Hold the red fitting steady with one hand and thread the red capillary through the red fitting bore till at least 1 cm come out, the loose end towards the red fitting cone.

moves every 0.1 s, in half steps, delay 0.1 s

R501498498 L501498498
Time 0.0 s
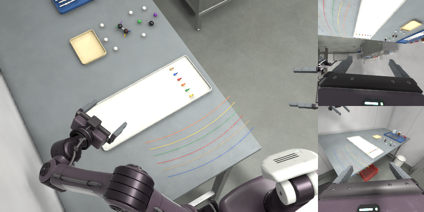C563 R604790413413540528520477595110e689799332 L453776385545548575421482559110e478704304

R497502501498502499500 L497498501499498502500
R492510504496506499500 L492498504500496506500
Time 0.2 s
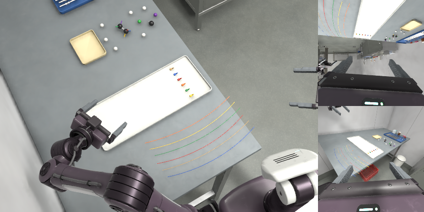C563 R604790413413540528521478595110e689799332 L452776385545549575421482559110e478704304

R492510504 L492500504500496506500
Re493514510 L496500501
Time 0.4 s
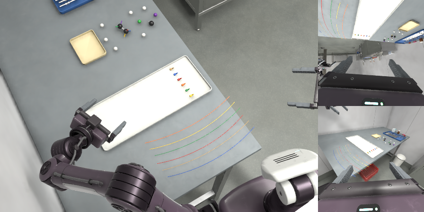C563 R603791414414541530522479595110e689799332 L451776386542550576421480558110e479703305

Re489522515
R500500500500502500460e489520513 L499498497500498500460
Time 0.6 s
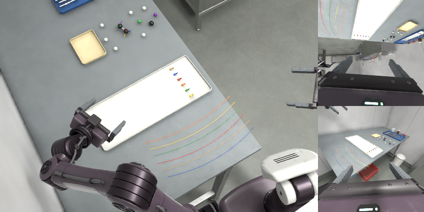C563 R603791414414541530522478595110e688802334 L451776386542550576421480557110e479704305

R491512510494508500460e493512510 L490498505500494506460
R477528520489516501460 L477496518499488515460
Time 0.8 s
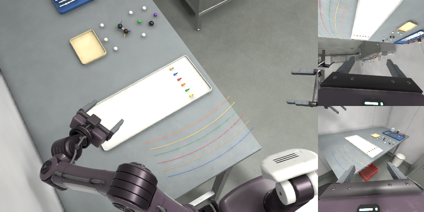C563 R602792415415542531525480595082e687804335 L450776387540551577420478556082e481703305

R467542529484522499460 L465498529499480523460
R464552534482528498460e500496521 L458496533500476527460e553492551
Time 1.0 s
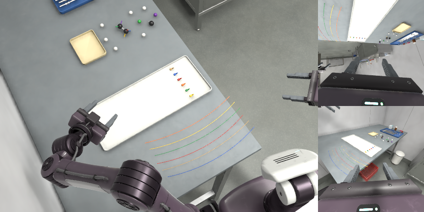C563 R598799419418545537535488593069e687803336 L445775391526555579418469548046e485702308

R464552534480530498460e500494525 L455496534501476530461e559500572
R464550533480530498460e505480531 L454496538501476530500e560510580
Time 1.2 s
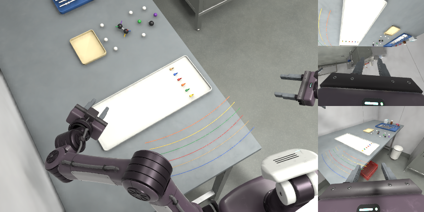C563 R594803422422547541543493590047e687803339 L441775394516556581418462543024e491701315

R463548530480530498466e507466536 L452496537503476528500e558516575
R462546526479530500500e509456543 L451496535503478530500e552522567
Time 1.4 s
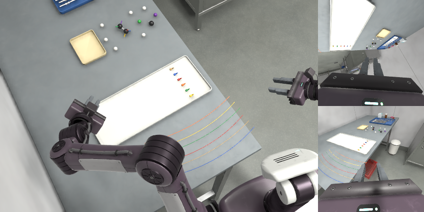C563 R590809426427552545553500585030e688799343 L436775399503557582419453535014e498703324

R466540521482530498500 L451496535505480529500e547528563
R468536515482530498500 L453496535507480530500
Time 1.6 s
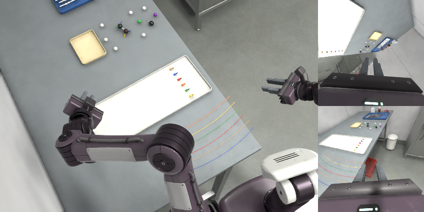C563 R586815429434557550564507577013e689793348 L430774404487554583424441526014e503706330

R474530510482528498500e499438556 L457498530508482528500
R483524507485524499500e483490545 L462498526507486523500
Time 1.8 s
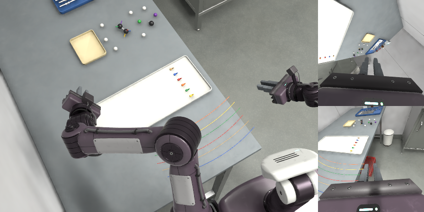C563 R583817431439560552570511571013e689786354 L426774407479551583427434521014e507708334

R484520503487522500500e471534539 L465498522508490521500
R482522498484522499500 L462496526508490526500
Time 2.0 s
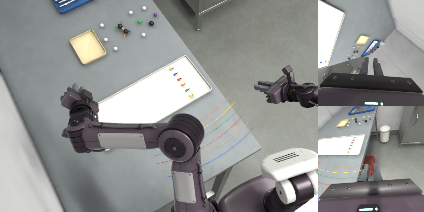C563 R582820431443562554576515564013e686789358 L422774410471546584432428517014e508710337

R476522496482526498500 L455498529511488531500
R474522496480530498500e436552561 L452498531512490533500
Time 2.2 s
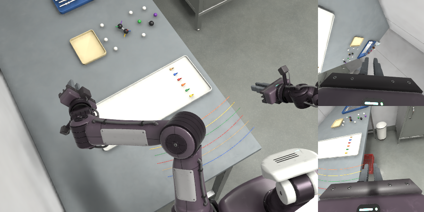C563 R579823431448566554582519555013e681796364 L417774414463539584441420511014e509712340

R473520491480530498500e435532563 L455496528512494533500
R476516484480528498500e440510563 L462496521512498533500
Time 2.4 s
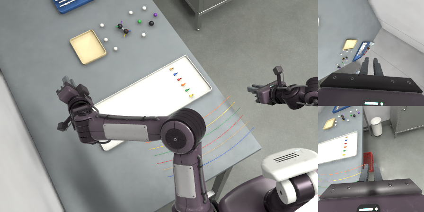C563 R576825431455571554587522543013e674799370 L413774418457530585451413506014e508715343

R480512479480528498500e442492563 L469494517512500535500
R482508477480528498500e448474563 L478494516512500533500
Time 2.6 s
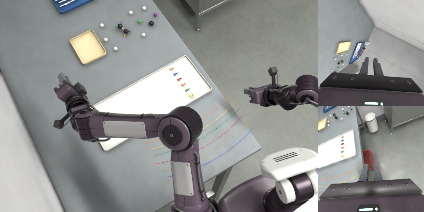C563 R574827429461575553592524532013e668798377 L409773420453520586463407502014e506718346

R482506477482526498500e459444560 L486496517511502531500
R484506478484524499500e468416555 L491498516510504528500
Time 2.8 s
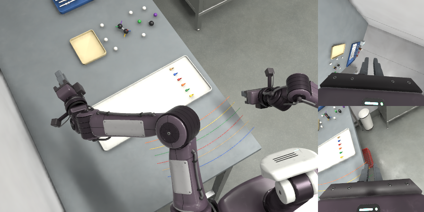C563 R571828427467579551594526521013e664793384 L407773422452511587475403498014e505721348

R487506477482524498500e469406549 L495498515510506528500
R489506475482526498500e463410543 L499498515510508528500
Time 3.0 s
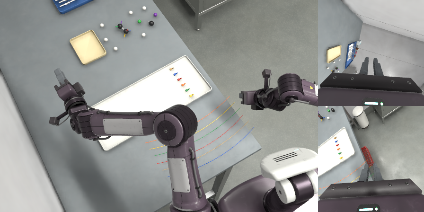C563 R570829424472583549596526511013e661782389 L406773424453502588485401495014e503724350

R486506470482528498500e456414538 L503498516512510529500
R486506466480528498500e447422533 L505500518511514531500
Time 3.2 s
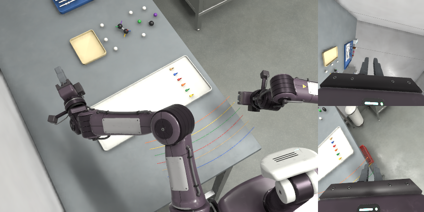C563 R568830421477586546596526498013e656773393 L407773426457494590496400491014e501727352

R484506465478530497500 L506500519509518530500
R486508464478530497500e445442520 L508500520507518530500
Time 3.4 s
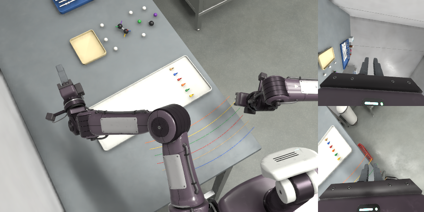C563 R567831418483590540596525485013e650766396 L407773429464486592507401488014e499733355

R484506463479530500500e451448514 L510496520503520528500
R485508462479530500500e448460511 L512496516500524527500
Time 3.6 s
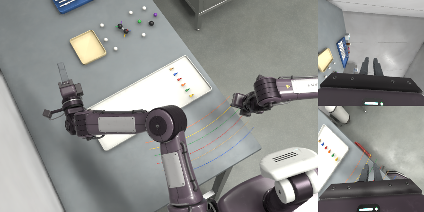C563 R565831414488593535593523472013e645759398 L408773431473481594517403485014e498740358

R485510462480530498500e449462509 L515494518496526526500
R483510463480530498500e452462505 L515494518490524524500
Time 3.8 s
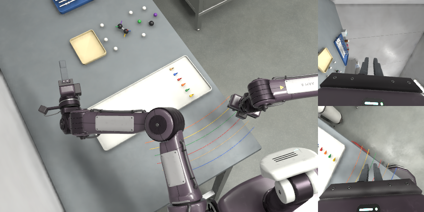C563 R563833410492595529590519460013e639755399 L410773433485480597525404485014e497747360

R482512465479530500500e458464501 L516492516486522523500
R483512463477528499500e460468500 L520492515482522522500
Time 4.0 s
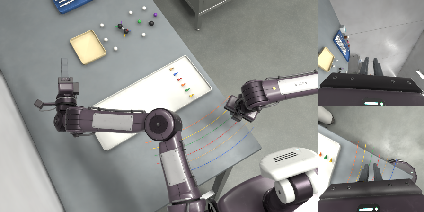C563 R560835405496598520583514446013e635751399 L412772436497486599534407488014e496753362

R484512463477528499500e463474498 L522490511479518520500
R484514465479530500500e465484499 L521488507474516521500
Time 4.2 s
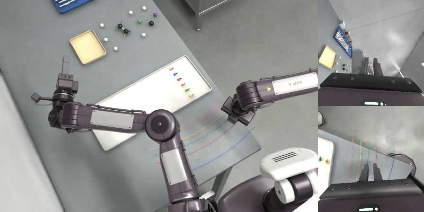C563 R559836402498599513578510438013e630747399 L413771437503493600539408492014e496759363

R485514470482526498500e468490500 L521488500474512521500
R487510475485522499500e475488498 L518488495474508521500
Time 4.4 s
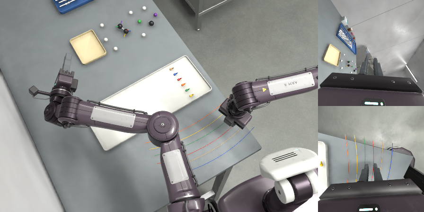C563 R557837399500600507571505430013e627746399 L415770438508504600546411499014e496764363

R490508480489516501500e482490498 L514488488472504522500
R494504486492510499500e487496500 L513488479471502524500
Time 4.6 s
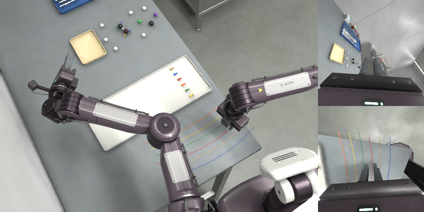C563 R555839397500600502566502425013e625745398 L417769437509515598554416508014e495769363

R499502491e492496499 L512488476474498523500
L513488479474494523500
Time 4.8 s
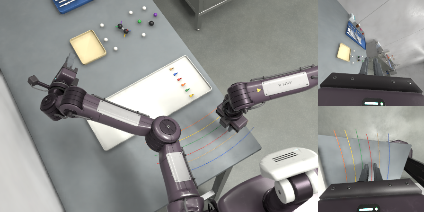C563 R555839396500600500565500424013e624744398 L418768434507527596561423517014e495775363

L518488483475490526500
L522490484477488526500
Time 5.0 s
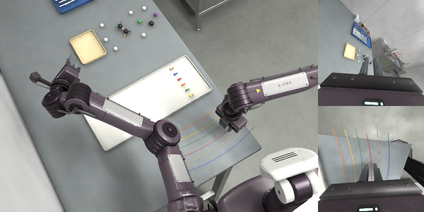C563 R555839396501600500565500424013e624744398 L419768432500536593567431527014e495781362

L528492484481486527500
L538494481483486528500
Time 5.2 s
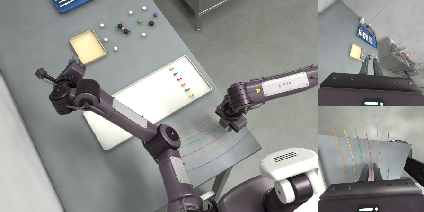C563 R555839396501600500565500424013e624744398 L422767431491543590572441536014e495788361

L551498479484488529500
L562500478488488532500
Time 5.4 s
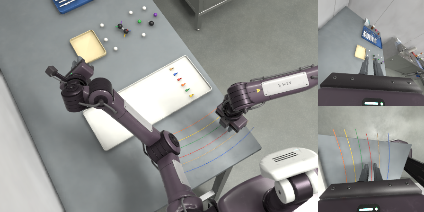C563 R555839396500600500565500424013e624744398 L427767429481547586576452543014e494796357

L572504479491488535500
L581506478493490535500
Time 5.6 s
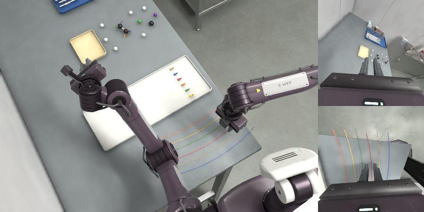C563 R555839396500600500565500424013e624744398 L435768426471547583580464549014e493806352

L586508480495492536500
L590510481495494536500e439550428
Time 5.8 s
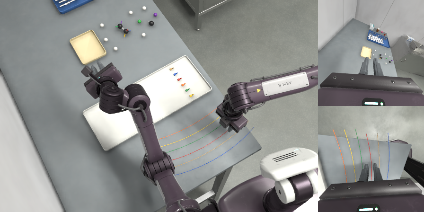C563 R555839396500600500565500424013e624744398 L447769424460543581583479552014e487813344

L591512485497496535500e422526422
L591516492499498535500e408494426
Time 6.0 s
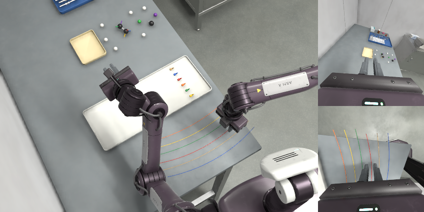C563 R555839396500600500565500424013e624744398 L455771423454540580584488554014e477816335

L582520499500498532500e415468445
L570518506504500527500e431452465
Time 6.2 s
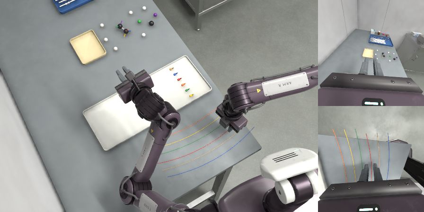C563 R555839396500600500565500424013e624744398 L465775423448533579584501555014e465812328

L565514508507502525500e441436481
L564518517508506526500e452432493
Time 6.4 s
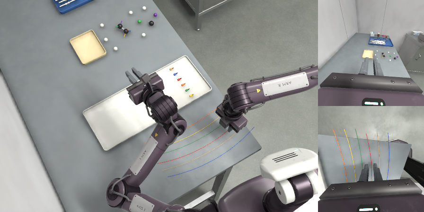C563 R555839396500600500565500424013e624744398 L470777424446527580584506554014e458803325

L563524525510508526500e478440516
R503498499499502502500 L560528530514512528500e505480525
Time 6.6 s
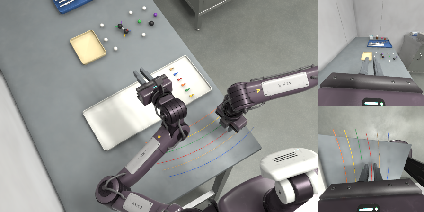C563 R555839396501600500565500424013e624744398 L476780427446519582584512552014e454795326

L558530536516518528500e522534509
R503498499500500500500 L554534541513522525500e519556485
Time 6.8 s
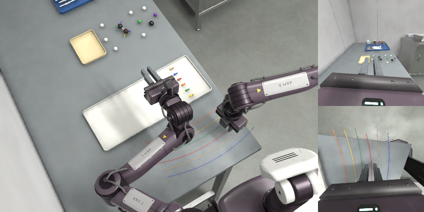C563 R555839396500600500564500423013e625744398 L483784431450508586586519548014e456798328

L547534544509526524500
L543532548506530521500
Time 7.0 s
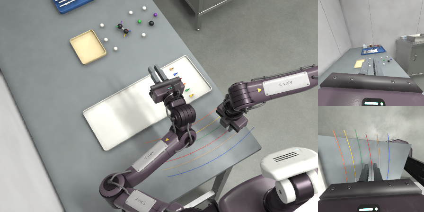C563 R555839396500600500565500424013e624744398 L488788436458501591588525541014e457803325

L542532553503532518500
R501500498 L539530555497534516500
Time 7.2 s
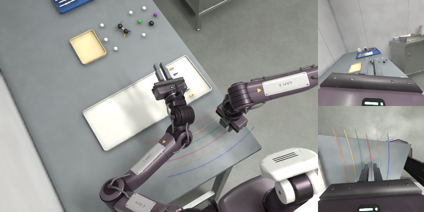C563 R555839396500600500565500424013e624744398 L492792442469497595590530531014e457804323

L535528553489534513500
L530526550486534512500
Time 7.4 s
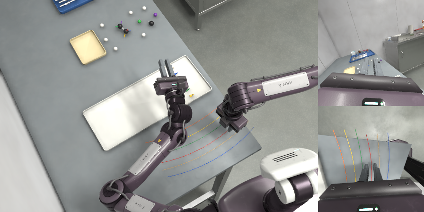C563 R555839396500600500565500424013e624744398 L497796448481499598591536518014e457804322

L526524544484532512500e492480506
L520526536480530510500e491476510
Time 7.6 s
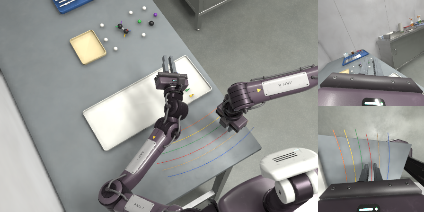C563 R555839396500600500565500424013e624744398 L500799454493504600591541505014e456802323

L516526528476530509500
L510528520475530507500
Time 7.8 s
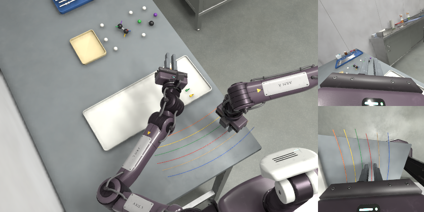C563 R555839396500600500565500424013e624744398 L502802457504513599589544491014e455800324

L506526513475528507500
L504526506477526507500
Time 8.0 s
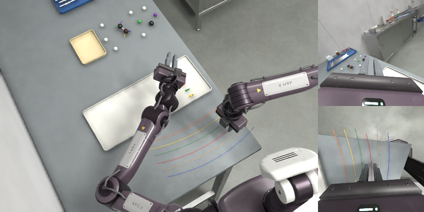C563 R555839396500600500565500424013e624744398 L503806459514522596587544477014e454798325

L504524501479522506500
L501518498484516503500
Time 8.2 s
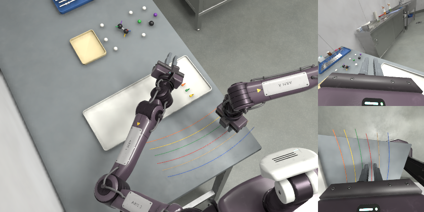C563 R555839396500600500565500424013e624744398 L504809459522530593583544466014e454796326

L501510498489510503500
L501504498493506502500
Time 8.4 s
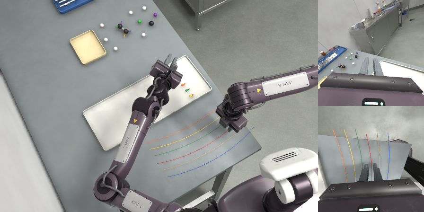C563 R555839396500600500565500424013e624744398 L503810459525534590581543461014e454795327

hold
hold
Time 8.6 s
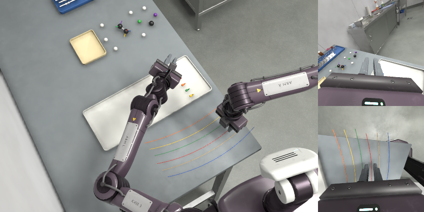C563 R555839396500600500565500424013e624744398 L503811459526536590581543459014e454794327

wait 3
R503498497 L505496497
hold
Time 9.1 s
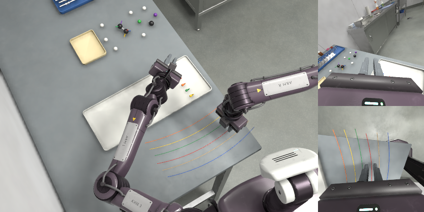C563 R555839396500600500565500424013e624744398 L503811459526535590581543459014e454794327

hold
R503500499
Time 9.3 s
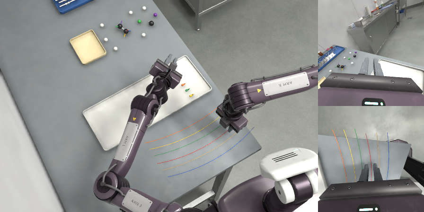C563 R555839396500600500565500424013e624744398 L504810459526535590581543459014e454794327

R503504499 L501502496496502501500
R503510499 L504508495491504501500
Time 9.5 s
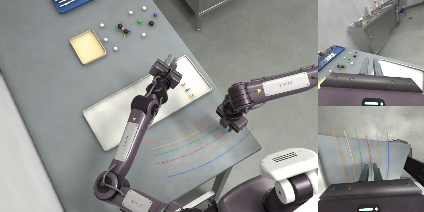C563 R555839396500600500565500424013e625744398 L504811459527537589580543458014e454794328

R503516499 L504514493486508504500
R503522499 L505522491481510506500
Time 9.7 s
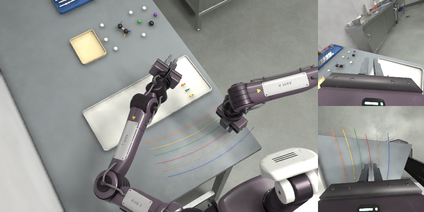C563 R555841396500600500565500424013e624745399 L504812458529541586579541454014e454793329

R502522501 L506526489475514507500
R502520501 L508532488470516507500
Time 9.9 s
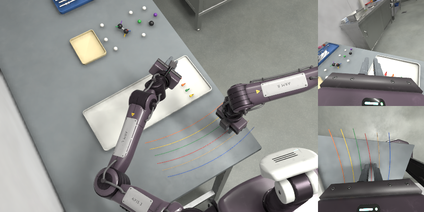C563 R555844396500600500565500424013e624747399 L505816457532550581575539447014e455791331

R503514499 L506532487470516509500
R503510499 L507534485468516509500
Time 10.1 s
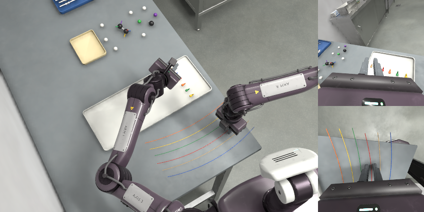C563 R555846396500600500565500424013e624748399 L505820456535562570569533436014e457788335

R503506499 L507530483468518509500
L506532483470518509500
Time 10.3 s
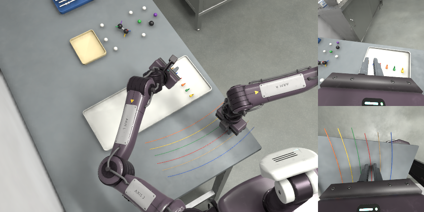C563 R555846396500600500565500424013e624748400 L506824454538571559563527427014e460784340

R501502498 L505532485470516509500
L505530485468516509500
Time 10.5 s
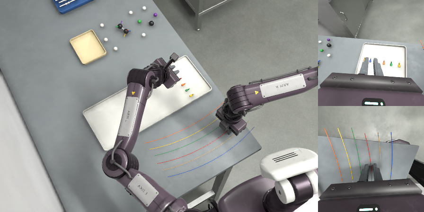C563 R555846396500600500565500424013e623748400 L506827453538577551559522422014e464781345

L504524487472514508500
L502520486479512506500
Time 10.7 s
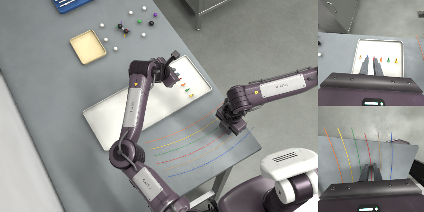C563 R555846396500600500565500424013e623748400 L507830452539583540554515417014e470776351

L502514488484508505500
L501508492489506503500
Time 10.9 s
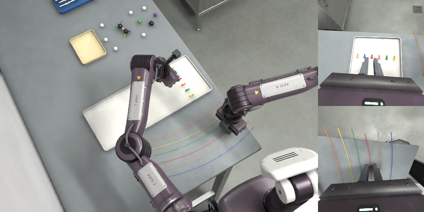C563 R555846396500600500565500424013e623748400 L507832451538586533551510414014e474774354

hold
hold
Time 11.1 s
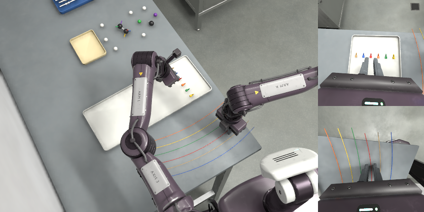C563 R555846396500600500565500424013e623748400 L507832451539587531549508413014e477773355

hold
L501500496
hold
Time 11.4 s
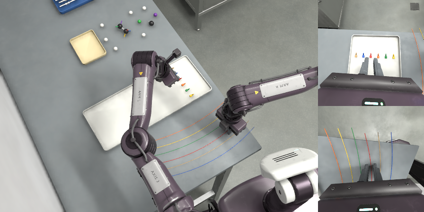C563 R555846396500600500565500424013e623748400 L507832451539587531549509413014e477773355

L502502494
hold
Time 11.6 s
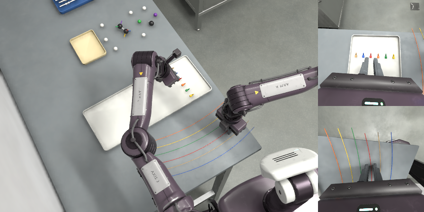C563 R555846396500600500565500424013e623748400 L507833450539587531549509413014e476773355

hold
hold
L503506499
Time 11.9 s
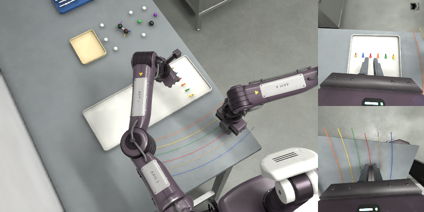C563 R555846396500600500565500424013e623748400 L507833450539587531549509413014e476773355

R501500498 L506514502499498502500
L513524506499496502500
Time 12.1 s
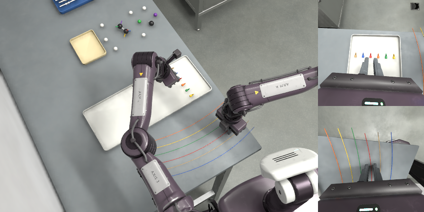C563 R555846396500600500565500424013e623748400 L507834451538587531550509414014e477774356

L518530510
L516530509500498500500
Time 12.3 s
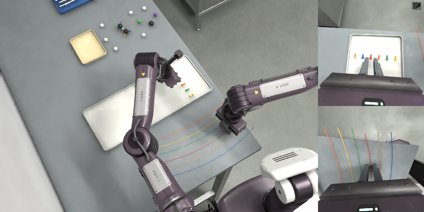C563 R555846396500600500565500424013e623748400 L509839453537587531551508414014e479775357

L513524506
L510518503502498501500
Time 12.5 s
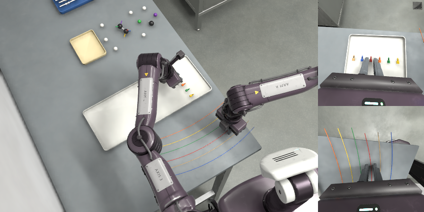C563 R555846396500600500565500424013e623748400 L510841454537587531551508415014e482776358

L508514501
L504508499
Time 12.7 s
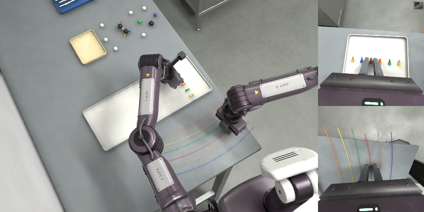C563 R555846396500600500565500424013e623748400 L511843454537587532552509415014e482777358

L503504499
hold
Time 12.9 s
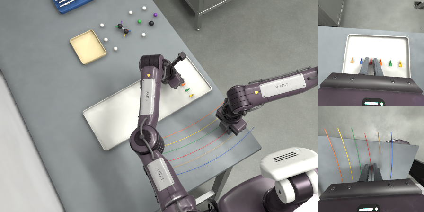C563 R555846396500600500565500424013e623748400 L511843455537587532552509415014e483777358

hold
R501500498500500500496 L502498494500500500496
hold
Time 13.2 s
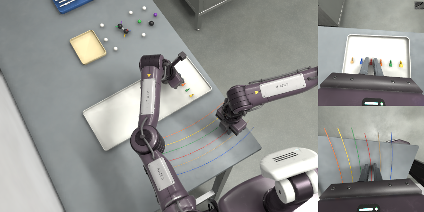C563 R555846396500600500565500424013e623748400 L511844455537587532552509415014e483777358

hold
L500498494500500500497
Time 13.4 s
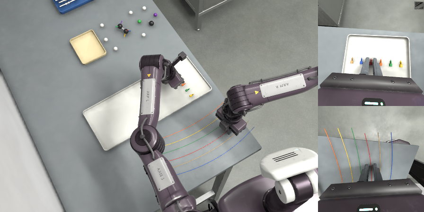C563 R555846396500600500565500424008e623748400 L511844455537587532552509415010e483777358

R501500498500500500497
L501498496
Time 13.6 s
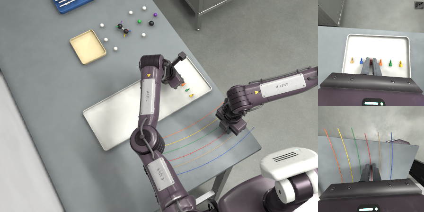C563 R555846397500600500565500424001e623748400 L511843454537587532552509415008e483777358

R503500497500500500497
L501498496500500500497
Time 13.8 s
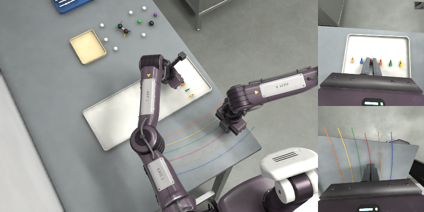C563 R555846396500600500565500424000e624748400 L511843455537587532552509415008e483777358

R501500498 L502498494
hold
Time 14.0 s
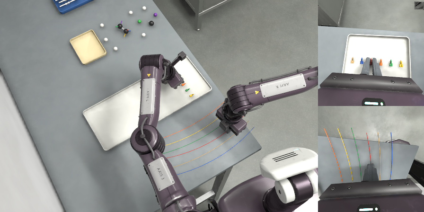C563 R556846396500600500565500424000e624748399 L511843455537587532552509415008e483777358

hold
hold
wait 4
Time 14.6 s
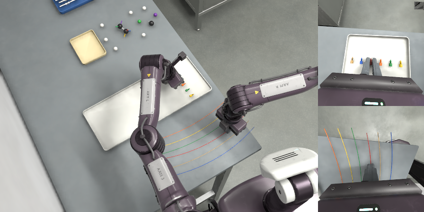C563 R556846396500600500565500424000e624748400 L511843455537587532552509415008e483777358

L500494494
L500488494
R501498498 L501478496
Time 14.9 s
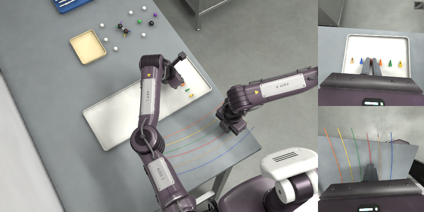C563 R556846396500600500565500424000e623748400 L511843454537587532552509415008e483777358

R501494498 L501470496
R501488498 L504456495498498499500
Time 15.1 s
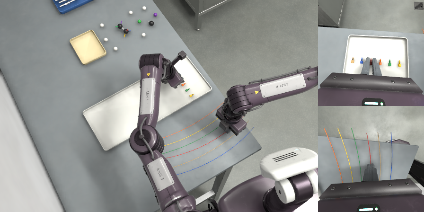C563 R555846396500600500565500424000e624748399 L511840455537587532552509415008e482775358

R501480498501500503500 L505444491499498497500
R501470498503500503500 L514438488496496492500e501466503
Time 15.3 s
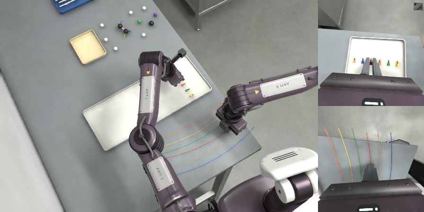C563 R556844397499600500565500424000e625747399 L512833454538587532553508415008e482773358

R501460496505500504500e511478493 L521440481492492487500e500464500
R501450496508500507500e516470490 L531440476489488482500e498468499
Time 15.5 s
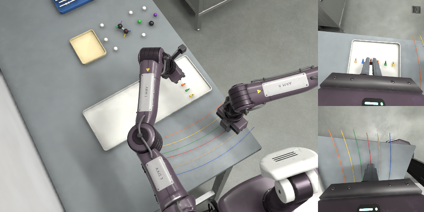C563 R555841396498600501565502424000e626745398 L513829453540587530555505416008e481769358

R499442497510500508500e520470490 L538444472486484479500e492472498
R501438498511500510500e526466483 L543448470483482475500e489480494
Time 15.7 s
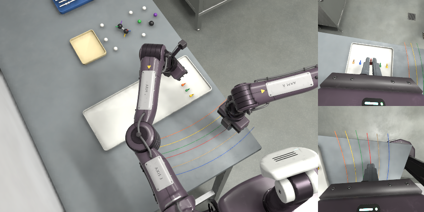C563 R555834396495600506564508424000e629741397 L518821450546584528560494421008e479766357

R501432498513500511500e529450474 L545446471483482474500e488482492
R499428496515498513500e530452472 L545446471484482472500e485484487
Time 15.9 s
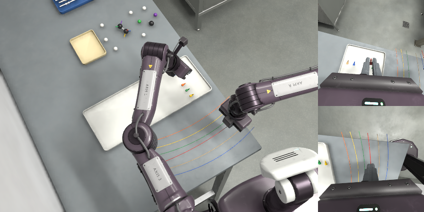C563 R556826396491599511564515424000e632736394 L523815448552581526565483426008e476764355

R497428495515496513500e533466475 L545446471484482472500e483488488
R499430496515494511500 L545446472483482474500e485490489
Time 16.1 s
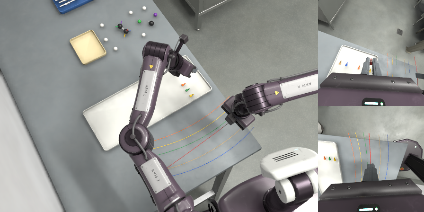C563 R555818396485597517564522427000e636731391 L528809445558577525568471432008e474762353

R500434494513490511500 L545448472483482474500
R496438492513484511500 L545446472483482474500
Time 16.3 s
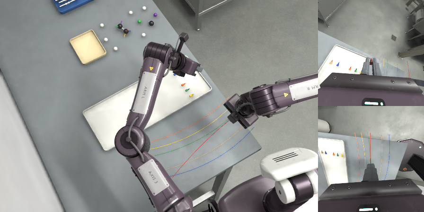C563 R555812396482596521565527429000e641729388 L531804442563574525569463437008e471763352

R495440490516478509500 L542446474484482472500
R494442487517472507500 L542446474484482472500
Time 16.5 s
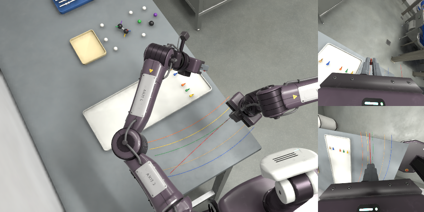C563 R555804395475593525570536438000e644728386 L537797439570567525568449447008e469765350

R494442486515470507500 L542446474483482474500
R494444486515470507500e534490479 L544446474483482474500
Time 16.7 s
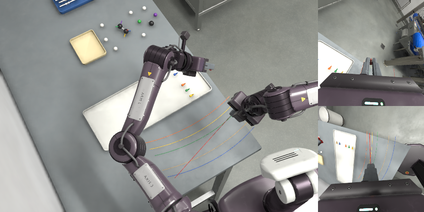C563 R554798393470591528575541449000e648727383 L542791436574562526566439456008e468768349

R494444486514470509500e534492479 L544446474483482474500
R494444486514470509500 L542446474484482472500
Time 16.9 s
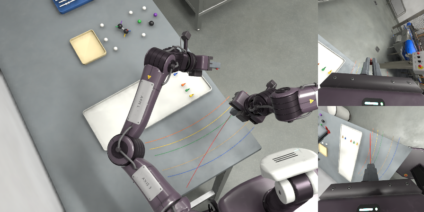C563 R553793392465589529579545457000e652726381 L545787434577557527563432463008e467771349

R494444486515468507500 L542446476484482472500
R494446486515470507500 L540448475483482474500
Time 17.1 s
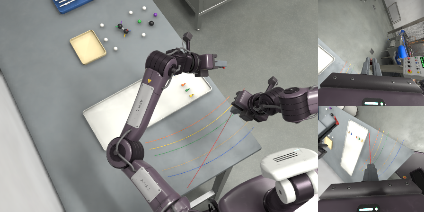C563 R553787391459586529582549469000e656726379 L550781432581551529558424472008e466774348

R494450486515474507500 L534452473487484477500
R494458486511478506500 L524462470489488482500
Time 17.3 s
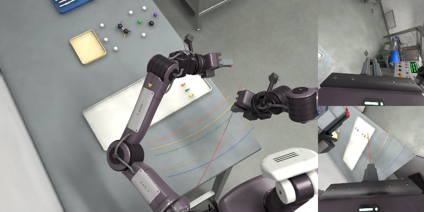C563 R552781390454584529583553482000e659727377 L554775429583545532552417480008e466777347

R495466488509482505500 L515474467492492487500e499526496
R496474492507486504500 L507486465496496492500
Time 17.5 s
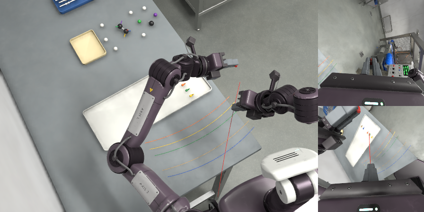C563 R552777388450582528583555490000e661727376 L557771426585541534548413486008e465780346

R497484495504492501500 L500494462499498496500
R499492497502496501500 L497498465
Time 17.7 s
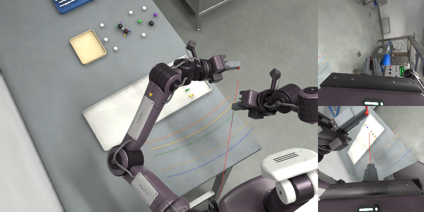C563 R551774388447580528583556496000e661728376 L557770422585540535546412488008e464783344

L495500469500500500500
L497500478
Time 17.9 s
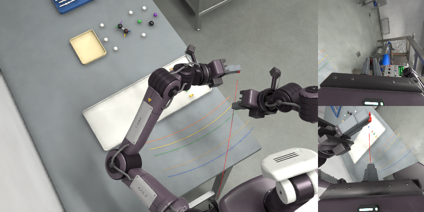C563 R551774388447580528583556497000e662728376 L557770418585539535546412488008e463784343

L499500485
L499498491
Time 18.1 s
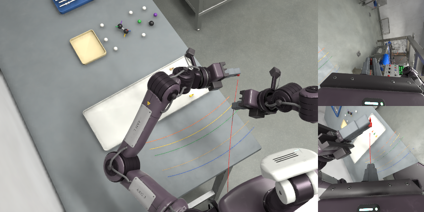C563 R551774388447580528583556497000e662728376 L556770417585539535546412488008e462784342

L499498496
hold
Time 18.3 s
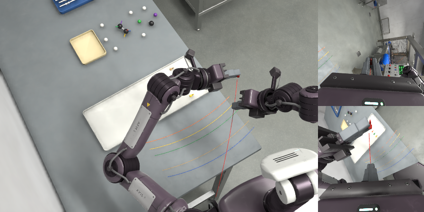C563 R551774388447580528583556497000e662728376 L556770416585539535546412488008e462784342

hold
hold
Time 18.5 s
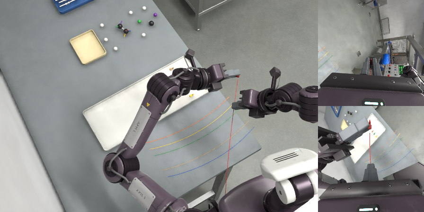C563 R551774388447580528583556497000e662728376 L556770416585539535546412488008e462784342

R499498496
L500498500
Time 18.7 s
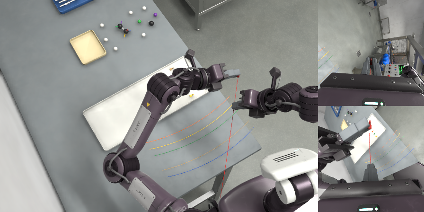C563 R551774388447580528583556497000e662728376 L556770416585539535546412488008e462784342

hold
R499498497
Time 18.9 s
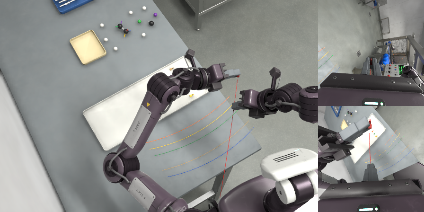C563 R551774388447580528583556497000e662728376 L556770417585539535546412488008e462784342

hold
hold
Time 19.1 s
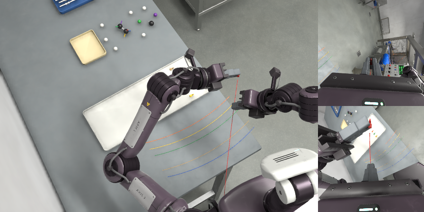C563 R551774388447580528583556497000e661728376 L556770417585539535546412488008e462784342

hold
hold
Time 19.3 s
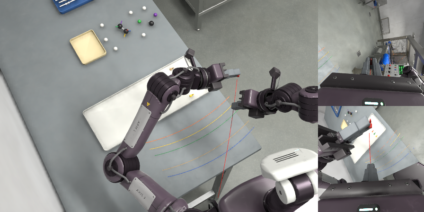C563 R551774388447580528583556497000e661728376 L556770417585539535546412488008e462784342

hold
hold
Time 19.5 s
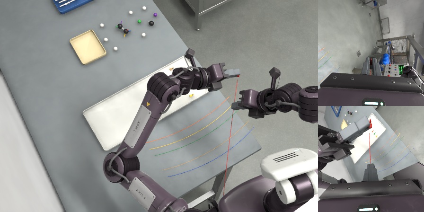C563 R551774388447580528583556497000e661728376 L556770417585539535546412488008e462784342

hold
hold
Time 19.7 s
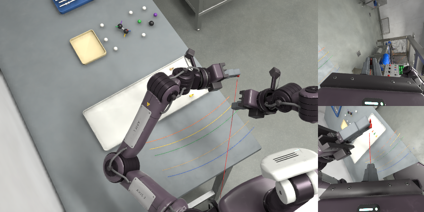C563 R551774388447580528583556497000e661728376 L556770417585539535546412488008e462784342

hold
hold
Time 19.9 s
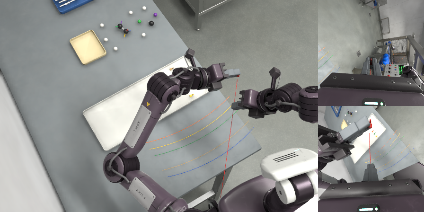C563 R551774388447580528583556497000e661728376 L556770417585539535546412488008e462784342

hold
hold
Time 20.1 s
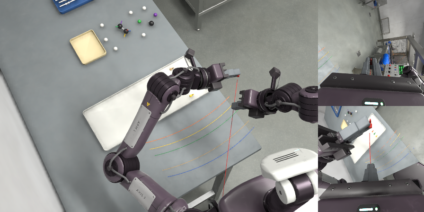C563 R551774388447580528583556497000e661728376 L556770417585539535546412488008e462784342

hold
hold
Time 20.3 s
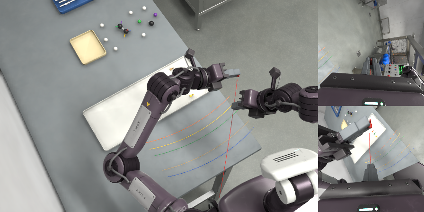C563 R551774388447580528583556497000e661728376 L556770417585539535546412488008e462784342

hold
hold
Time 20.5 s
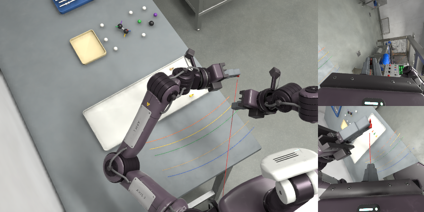C563 R551774388447580528583556497000e661728376 L556770417585539535546412488008e462784342

hold
hold
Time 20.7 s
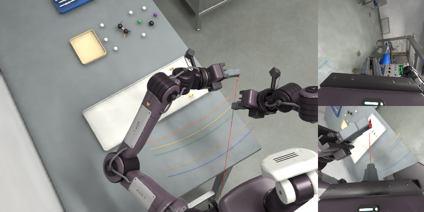C563 R551774388447580528583556497000e661728376 L556770417585539535546412488008e462784342

R501500498
R502498501498500499500
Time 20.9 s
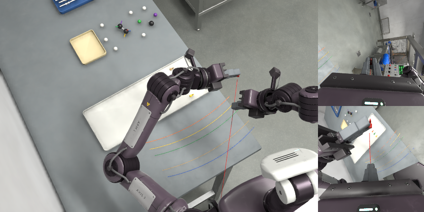C563 R551774388447580528583556497000e661728376 L556770417585539535546412488008e462784342

R503498503497500501500
R503498505497500501500
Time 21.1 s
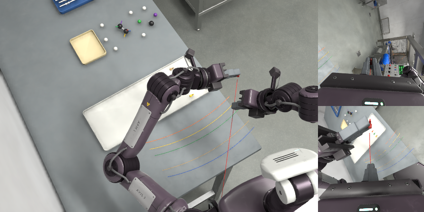C563 R551774388447580527583556496000e662729376 L556770417585539535546412488008e462784342

R503498505
R503498505498500499500
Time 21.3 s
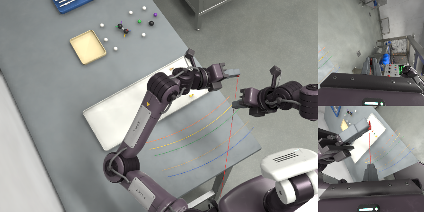C563 R552774389446580526583556496000e662729376 L556770417585539535546412488008e462784342

R503500505
R501500504
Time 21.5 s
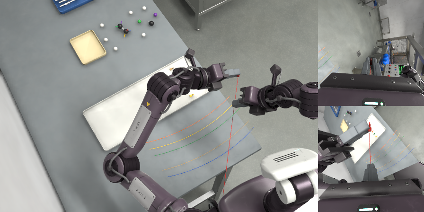C563 R552774390447581526583556496000e662729376 L556770417585539535546412488008e462784342

R501498503
R501498503
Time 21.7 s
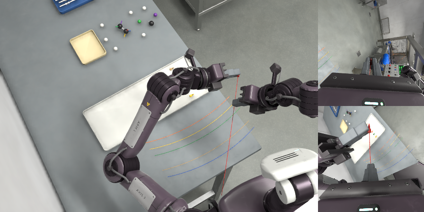C563 R552774391447581526583556495000e663730376 L556770417585539535546412488008e462784342

R501498503
hold
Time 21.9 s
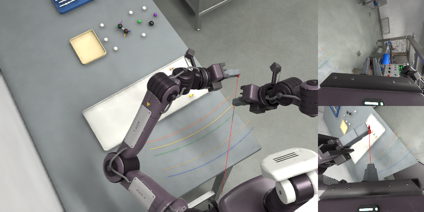C563 R552774391447581526583556495000e663730376 L556770417585539535546412488008e462784342

hold
hold
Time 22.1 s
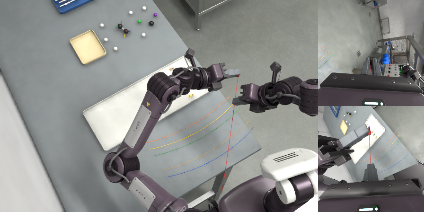C563 R552774391447581526583556495000e663730376 L556770417585539535546412488008e462784342

R500498500
R501498503
R502498507
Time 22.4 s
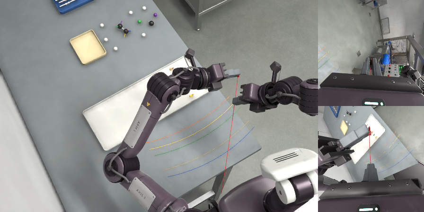C563 R552773392447581526583556495000e663730376 L556770417585539535546412488008e462784342

R503498511497500501500
R502498513
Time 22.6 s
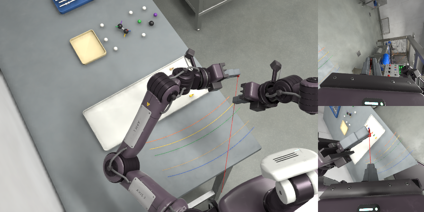C563 R552773393446581525582556495000e663731376 L556770417585539535546412488008e462784342

R504496514
R504496514498500499500
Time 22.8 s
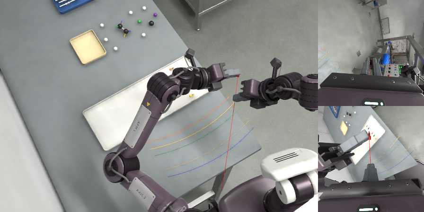C563 R553773396446581525582557495000e663731377 L556770417585539535546412488008e462784342

R503496511
R502496513497500501500
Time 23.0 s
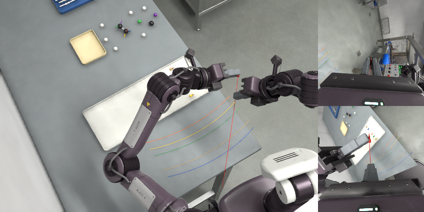C563 R553773397446581524582556494000e663731377 L556770417585539535546412488008e462784342

R502498513497500501500
R504496514497500501500
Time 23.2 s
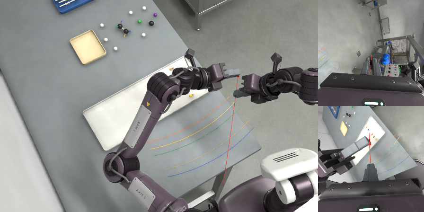C563 R553773399446581523582557493000e664732377 L556770417585539535546412488008e462784342

R503496511497500501500
R502496507
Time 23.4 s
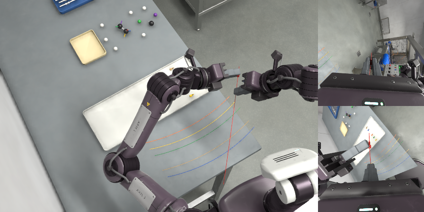C563 R554772400445581522582557493000e664733377 L556770417585539535546412488008e462784342

R501496503
R500498500
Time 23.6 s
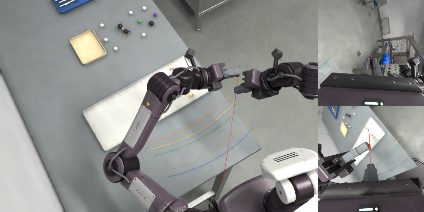C563 R554772401445581522582557493000e664733377 L556770417585539535546412488008e462784342

hold
hold
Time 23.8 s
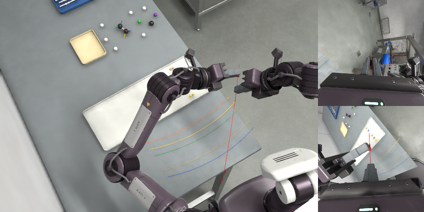C563 R554772401445581522582557493000e664733377 L556770417585539535546412488008e462784342

hold
hold
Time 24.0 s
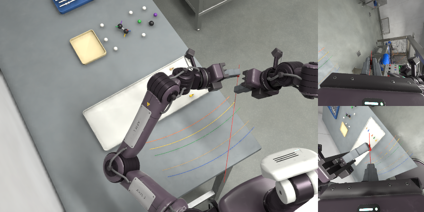C563 R554772401445581522582557493000e664733377 L556770417585539535546412488008e462784342

hold
hold
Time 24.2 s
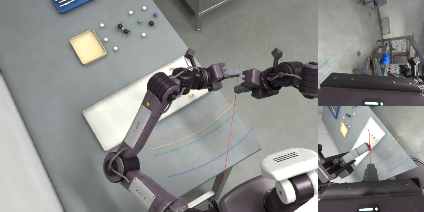C563 R554772401445581522582557493000e664733377 L556770417585539535546412488008e462784342

hold
R501498498498500499500
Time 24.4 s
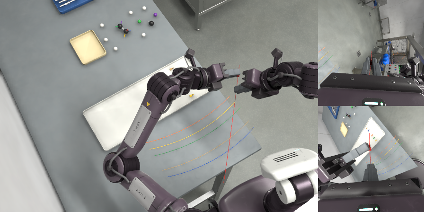C563 R554772401445581522582557493000e664733377 L556770417585539535546412488008e462784342

hold
R499500496
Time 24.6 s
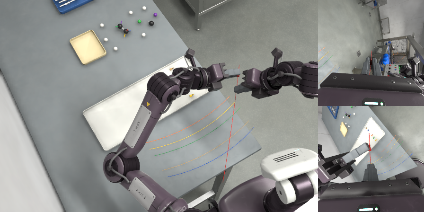C563 R554772401446581521582557492000e664733377 L556770417585539535546412488008e462784342

R499500496
hold
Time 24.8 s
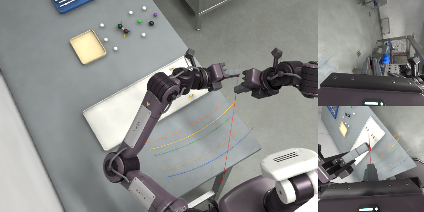C563 R554772401446581521582557492000e664733377 L556770417585539535546412488008e462784342

hold
hold
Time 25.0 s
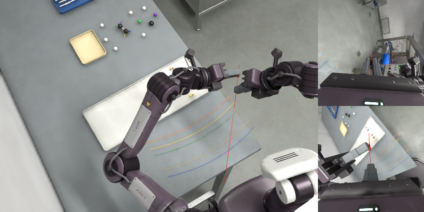C563 R554772401446581521582557492000e664733377 L556770417585539535546412488008e462784342

hold
hold
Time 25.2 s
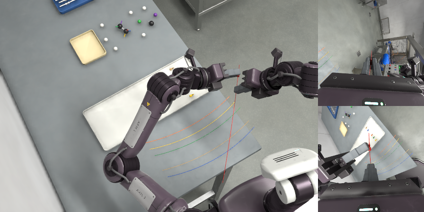C563 R554772401446581521582557492000e664733377 L556770417585539535546412488008e462784342

hold
hold
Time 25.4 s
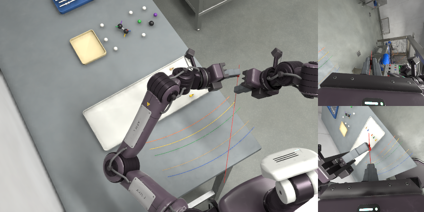C563 R554772401446581521582557492000e664733377 L556770417585539535546412488008e462784342

hold
R501498498502500501530
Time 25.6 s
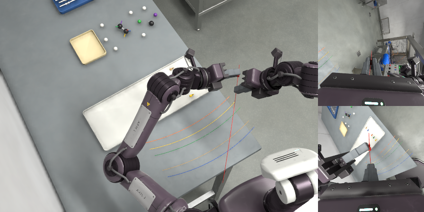C563 R554772401446581521582557492000e664733377 L556770417585539535546412488008e462784342

hold
R499498497500500500500
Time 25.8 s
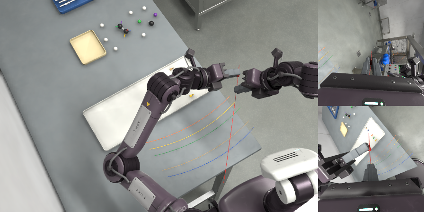C563 R554772401445581522582557493000e664733377 L556770417585539535546412488008e462784342

hold
hold
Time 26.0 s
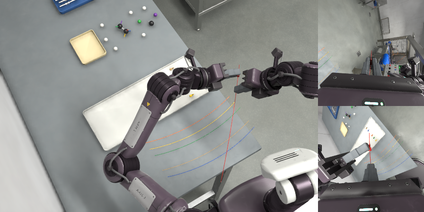C563 R554772401445581521582557492008e664733377 L556770417585539535546412488008e462784342

hold
hold
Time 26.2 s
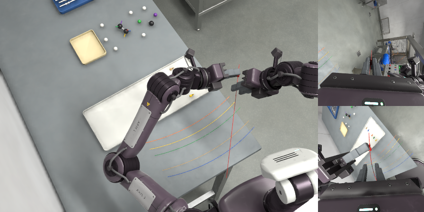C563 R554772401446581521582557492030e664733377 L556770417585539535546412488008e462784342

hold
R501498496
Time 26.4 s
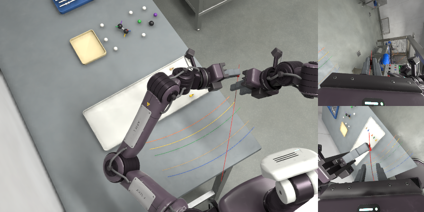C563 R554772401446581521582557492030e664733377 L556770417585539535546412488008e462784342

R506492496
R511484493
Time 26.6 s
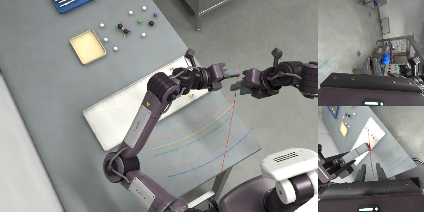C563 R555771401446581521582557492030e664733377 L556770417585539535546412488008e462784342

R523472487
R540462481
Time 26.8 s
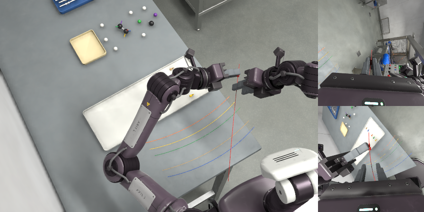C563 R557769400445581521582557493030e666733376 L556770417585539535546412488008e462784342

R556458476 L502502494501504503500
R566454473 L504508493504508508500
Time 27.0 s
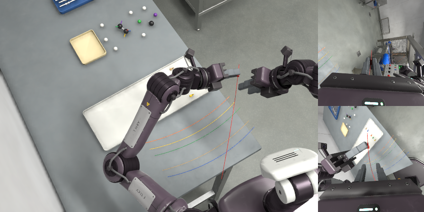C563 R565763397445581522582557493030e670734373 L556771416585540533547413486008e462784342

R570456472 L508516494507512511500
R566460473 L511522493510518514500
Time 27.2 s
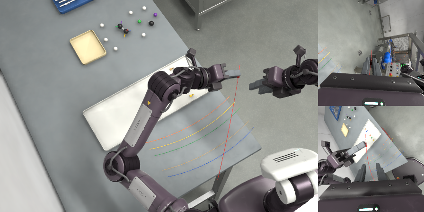C563 R571759395445581522582557493030e675737369 L557772416585542531549415482008e463783343

R549470478 L512528489511522518500
R530482486 L513530487512526523500
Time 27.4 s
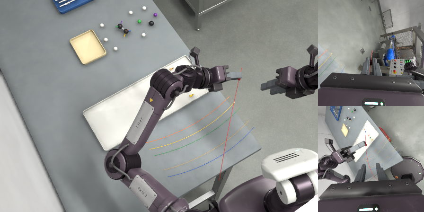C563 R576756392445581522581557493030e677738366 L559775415584547526553419474008e464781344

R513490492 L512534489513526523500e511460518
L512532489514526521500e505452510
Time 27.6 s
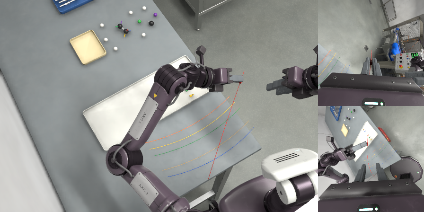C563 R578755392445581521582557492030e678739366 L560779414582553520557426465008e465777346

Re499494497 L511532487513526523500
L511532487513528523500e517454518
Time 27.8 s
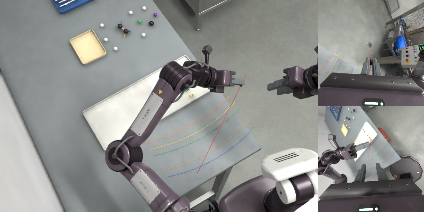C563 R578755392446581521582557492030e678738365 L562784413578561513559435453008e466771348

L512532489514528521500e514452515
R499500497 L512532489514526521500e518456514
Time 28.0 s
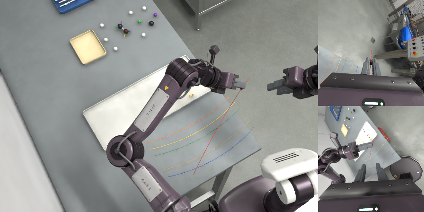C563 R578755392446581521582557492030e678738365 L563787412575565509558440445008e468766349

L510532489513526523500e521450513
L510534489513526523500e524450512
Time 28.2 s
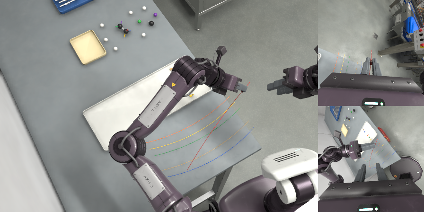C563 R578755392446581521582557492030e678738365 L564791411570571506557448436008e470761351

L509532490514524521500e532466517
L507534492514524521500e532474517
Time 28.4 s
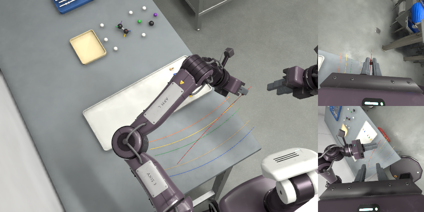C563 R578755392446581521582557492030e678738365 L566795410565576503555457428008e473757352

L506538494511520518500e527486515
L506542494508514513500e519502512
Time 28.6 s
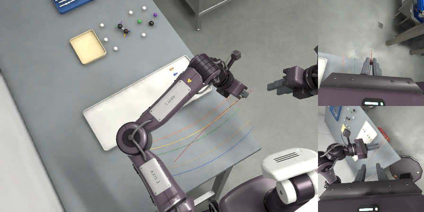C563 R578755392445581521582557492030e678738365 L566799410559581502551464422008e476755354

L506548496506506508500e511514510
L504552499503496505500e501520504
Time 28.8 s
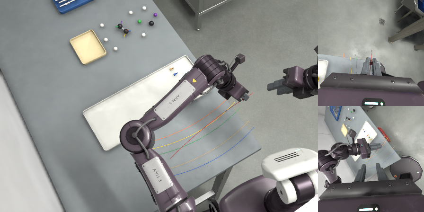C563 R578755392445581521582557492030e678738365 L567804410556583502550468420008e477756355

L508552502502488501500
L509552505500482500500
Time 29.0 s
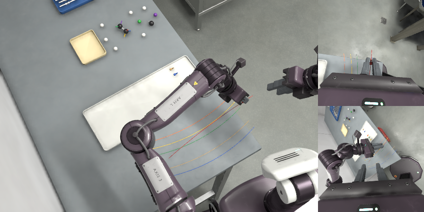C563 R578755392446581521582557492030e678738365 L568811410556583504554468422008e476759355

L508550507500480500500
L509550505500482500500
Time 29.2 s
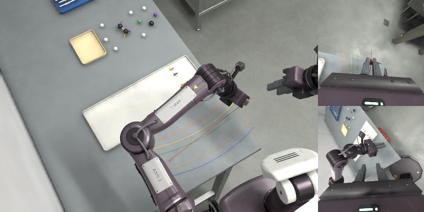C563 R578755392446581521582557492030e678738365 L570818412555583509561468427008e476763355

L509550505500484500500
L509550505500486500500
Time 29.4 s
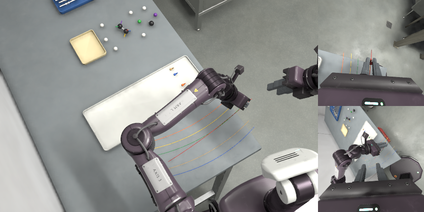C563 R578755392445581521582557492030e678738365 L571822412554583512564468430008e476767355

L505552504502488501500
L506552502503490499500
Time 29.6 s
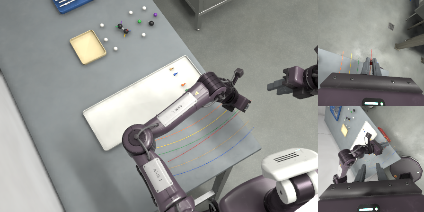C563 R578755392445581521582557492030e678738365 L572830413553583515568468434008e477770356

L504550501501492498500
L502548501500492500500
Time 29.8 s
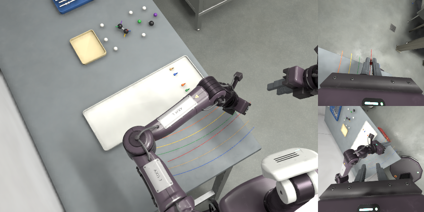C563 R578755392445581521582557492030e678738365 L572834414553583516569468435008e477774355

L502544501e506516502
L503540499500496500500
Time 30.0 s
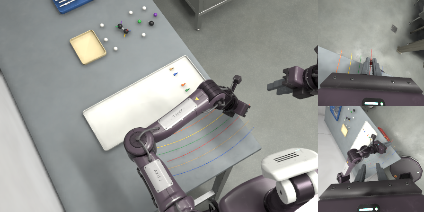C563 R578755392446581521582557492030e678738365 L572839414553583517571468437008e477776355

L501530498
L499522497
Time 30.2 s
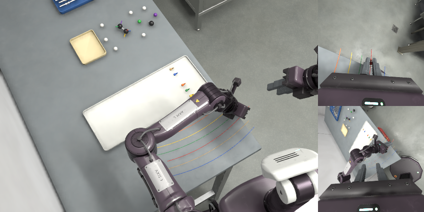C563 R578755392445581521582557492030e678738365 L573844414553583518571468438008e478778355

L498514499
L499506497
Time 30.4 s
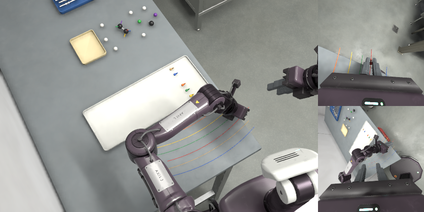C563 R578755392445581521582557492030e678738365 L573845414553583518571468438008e478779355

hold
hold
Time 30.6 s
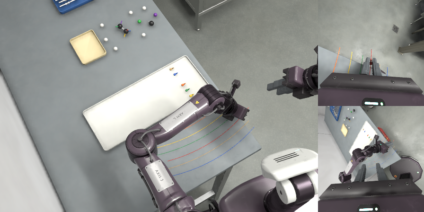C563 R578755392445581521582557492030e678738365 L573845414553583518571468438008e478779355

L499498497
hold
hold
hold
R497498497
hold
hold
L499498497500500500506
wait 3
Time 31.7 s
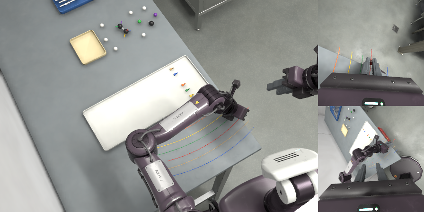C563 R578755392445581521582557492030e678738365 L573845414553583518571468438008e478779355

hold
hold
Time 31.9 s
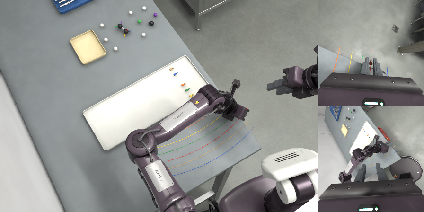C563 R578755392445581521582557492030e678738365 L573845414553583518571468438014e478779355

hold
L497498497
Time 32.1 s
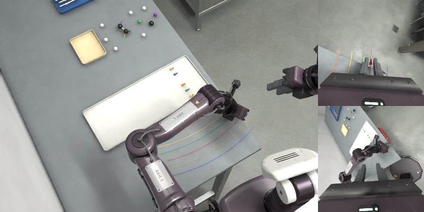C563 R578755392445581521582557492030e678738365 L573845414553583518571468438014e478779355

L495494496
L491486495
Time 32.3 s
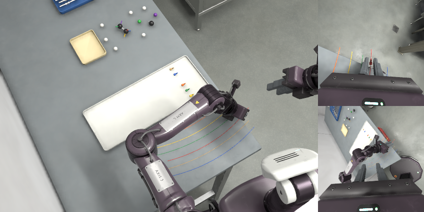C563 R578755392445581521582557492030e678738365 L572845414553583518571468438014e477779355

L485478493502500501516
L478466491
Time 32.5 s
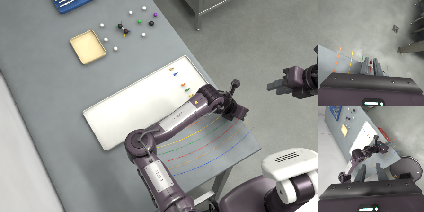C563 R578755392445581521582557492030e678738365 L571843413553583518571468437014e476778354

L470454488
L466448487
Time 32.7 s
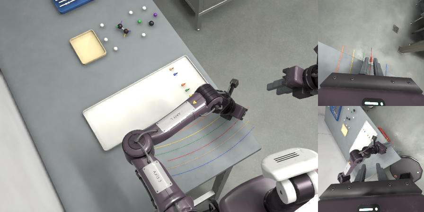C563 R578755392445581521582557492030e678738365 L568838412552583518572469437015e473776353

L467446485
L473456487
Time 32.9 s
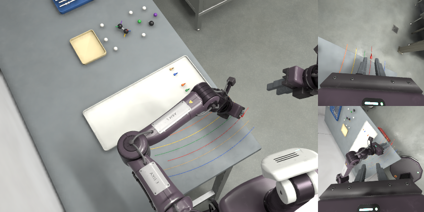C563 R578755392445581521582557492030e678738365 L565833412552583518572469437030e470773351

L480468491
L489482494e494486498
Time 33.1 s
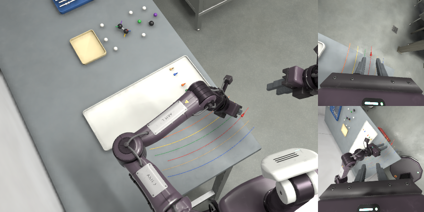C563 R578755392445581521582557492030e678738365 L562829411552583518572469437030e468772350

L495494496
hold
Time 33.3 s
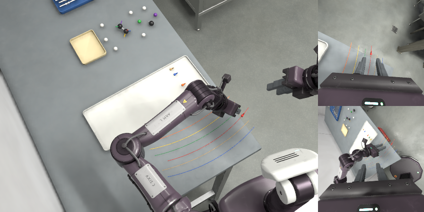C563 R578755392445581521582557492030e678738365 L561828410552583518572469437030e468770350

hold
hold
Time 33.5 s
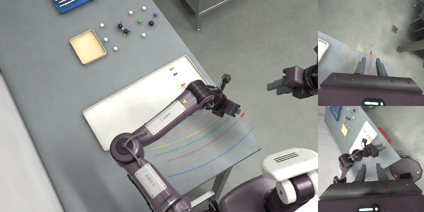C563 R578755392445581521582557492030e678738365 L561828410552583518571469437030e468770349

hold
hold
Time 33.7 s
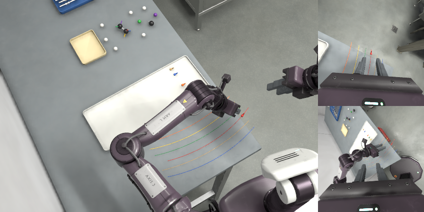C563 R578755392445581521582557492030e678738365 L561828410552583518571469437030e468770349

hold
hold
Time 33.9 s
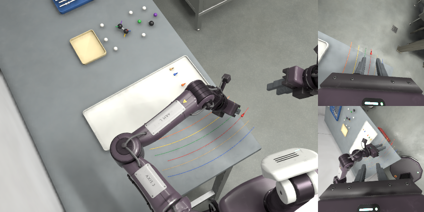C563 R578755392445581521582557492030e678738365 L561828410552583518571469437030e468770349

hold
hold
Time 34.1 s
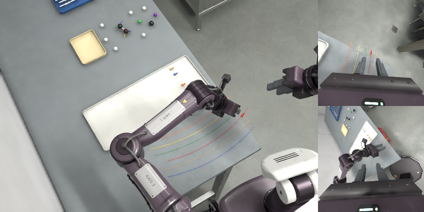C563 R578755392445581521582557492030e678738365 L561828410552583518571469437030e468771349

hold
hold
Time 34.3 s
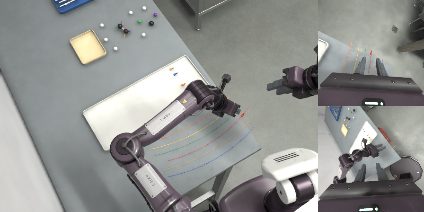C563 R578755392445581521582557492030e678738365 L561828410552583518571469437030e468771349

hold
hold
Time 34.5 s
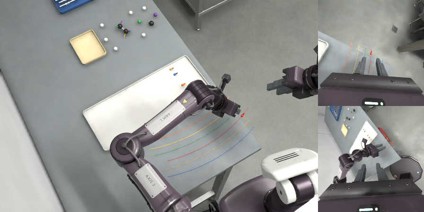C563 R578755392445581521582557492030e678738365 L561828410552583518571469437030e468771349

done
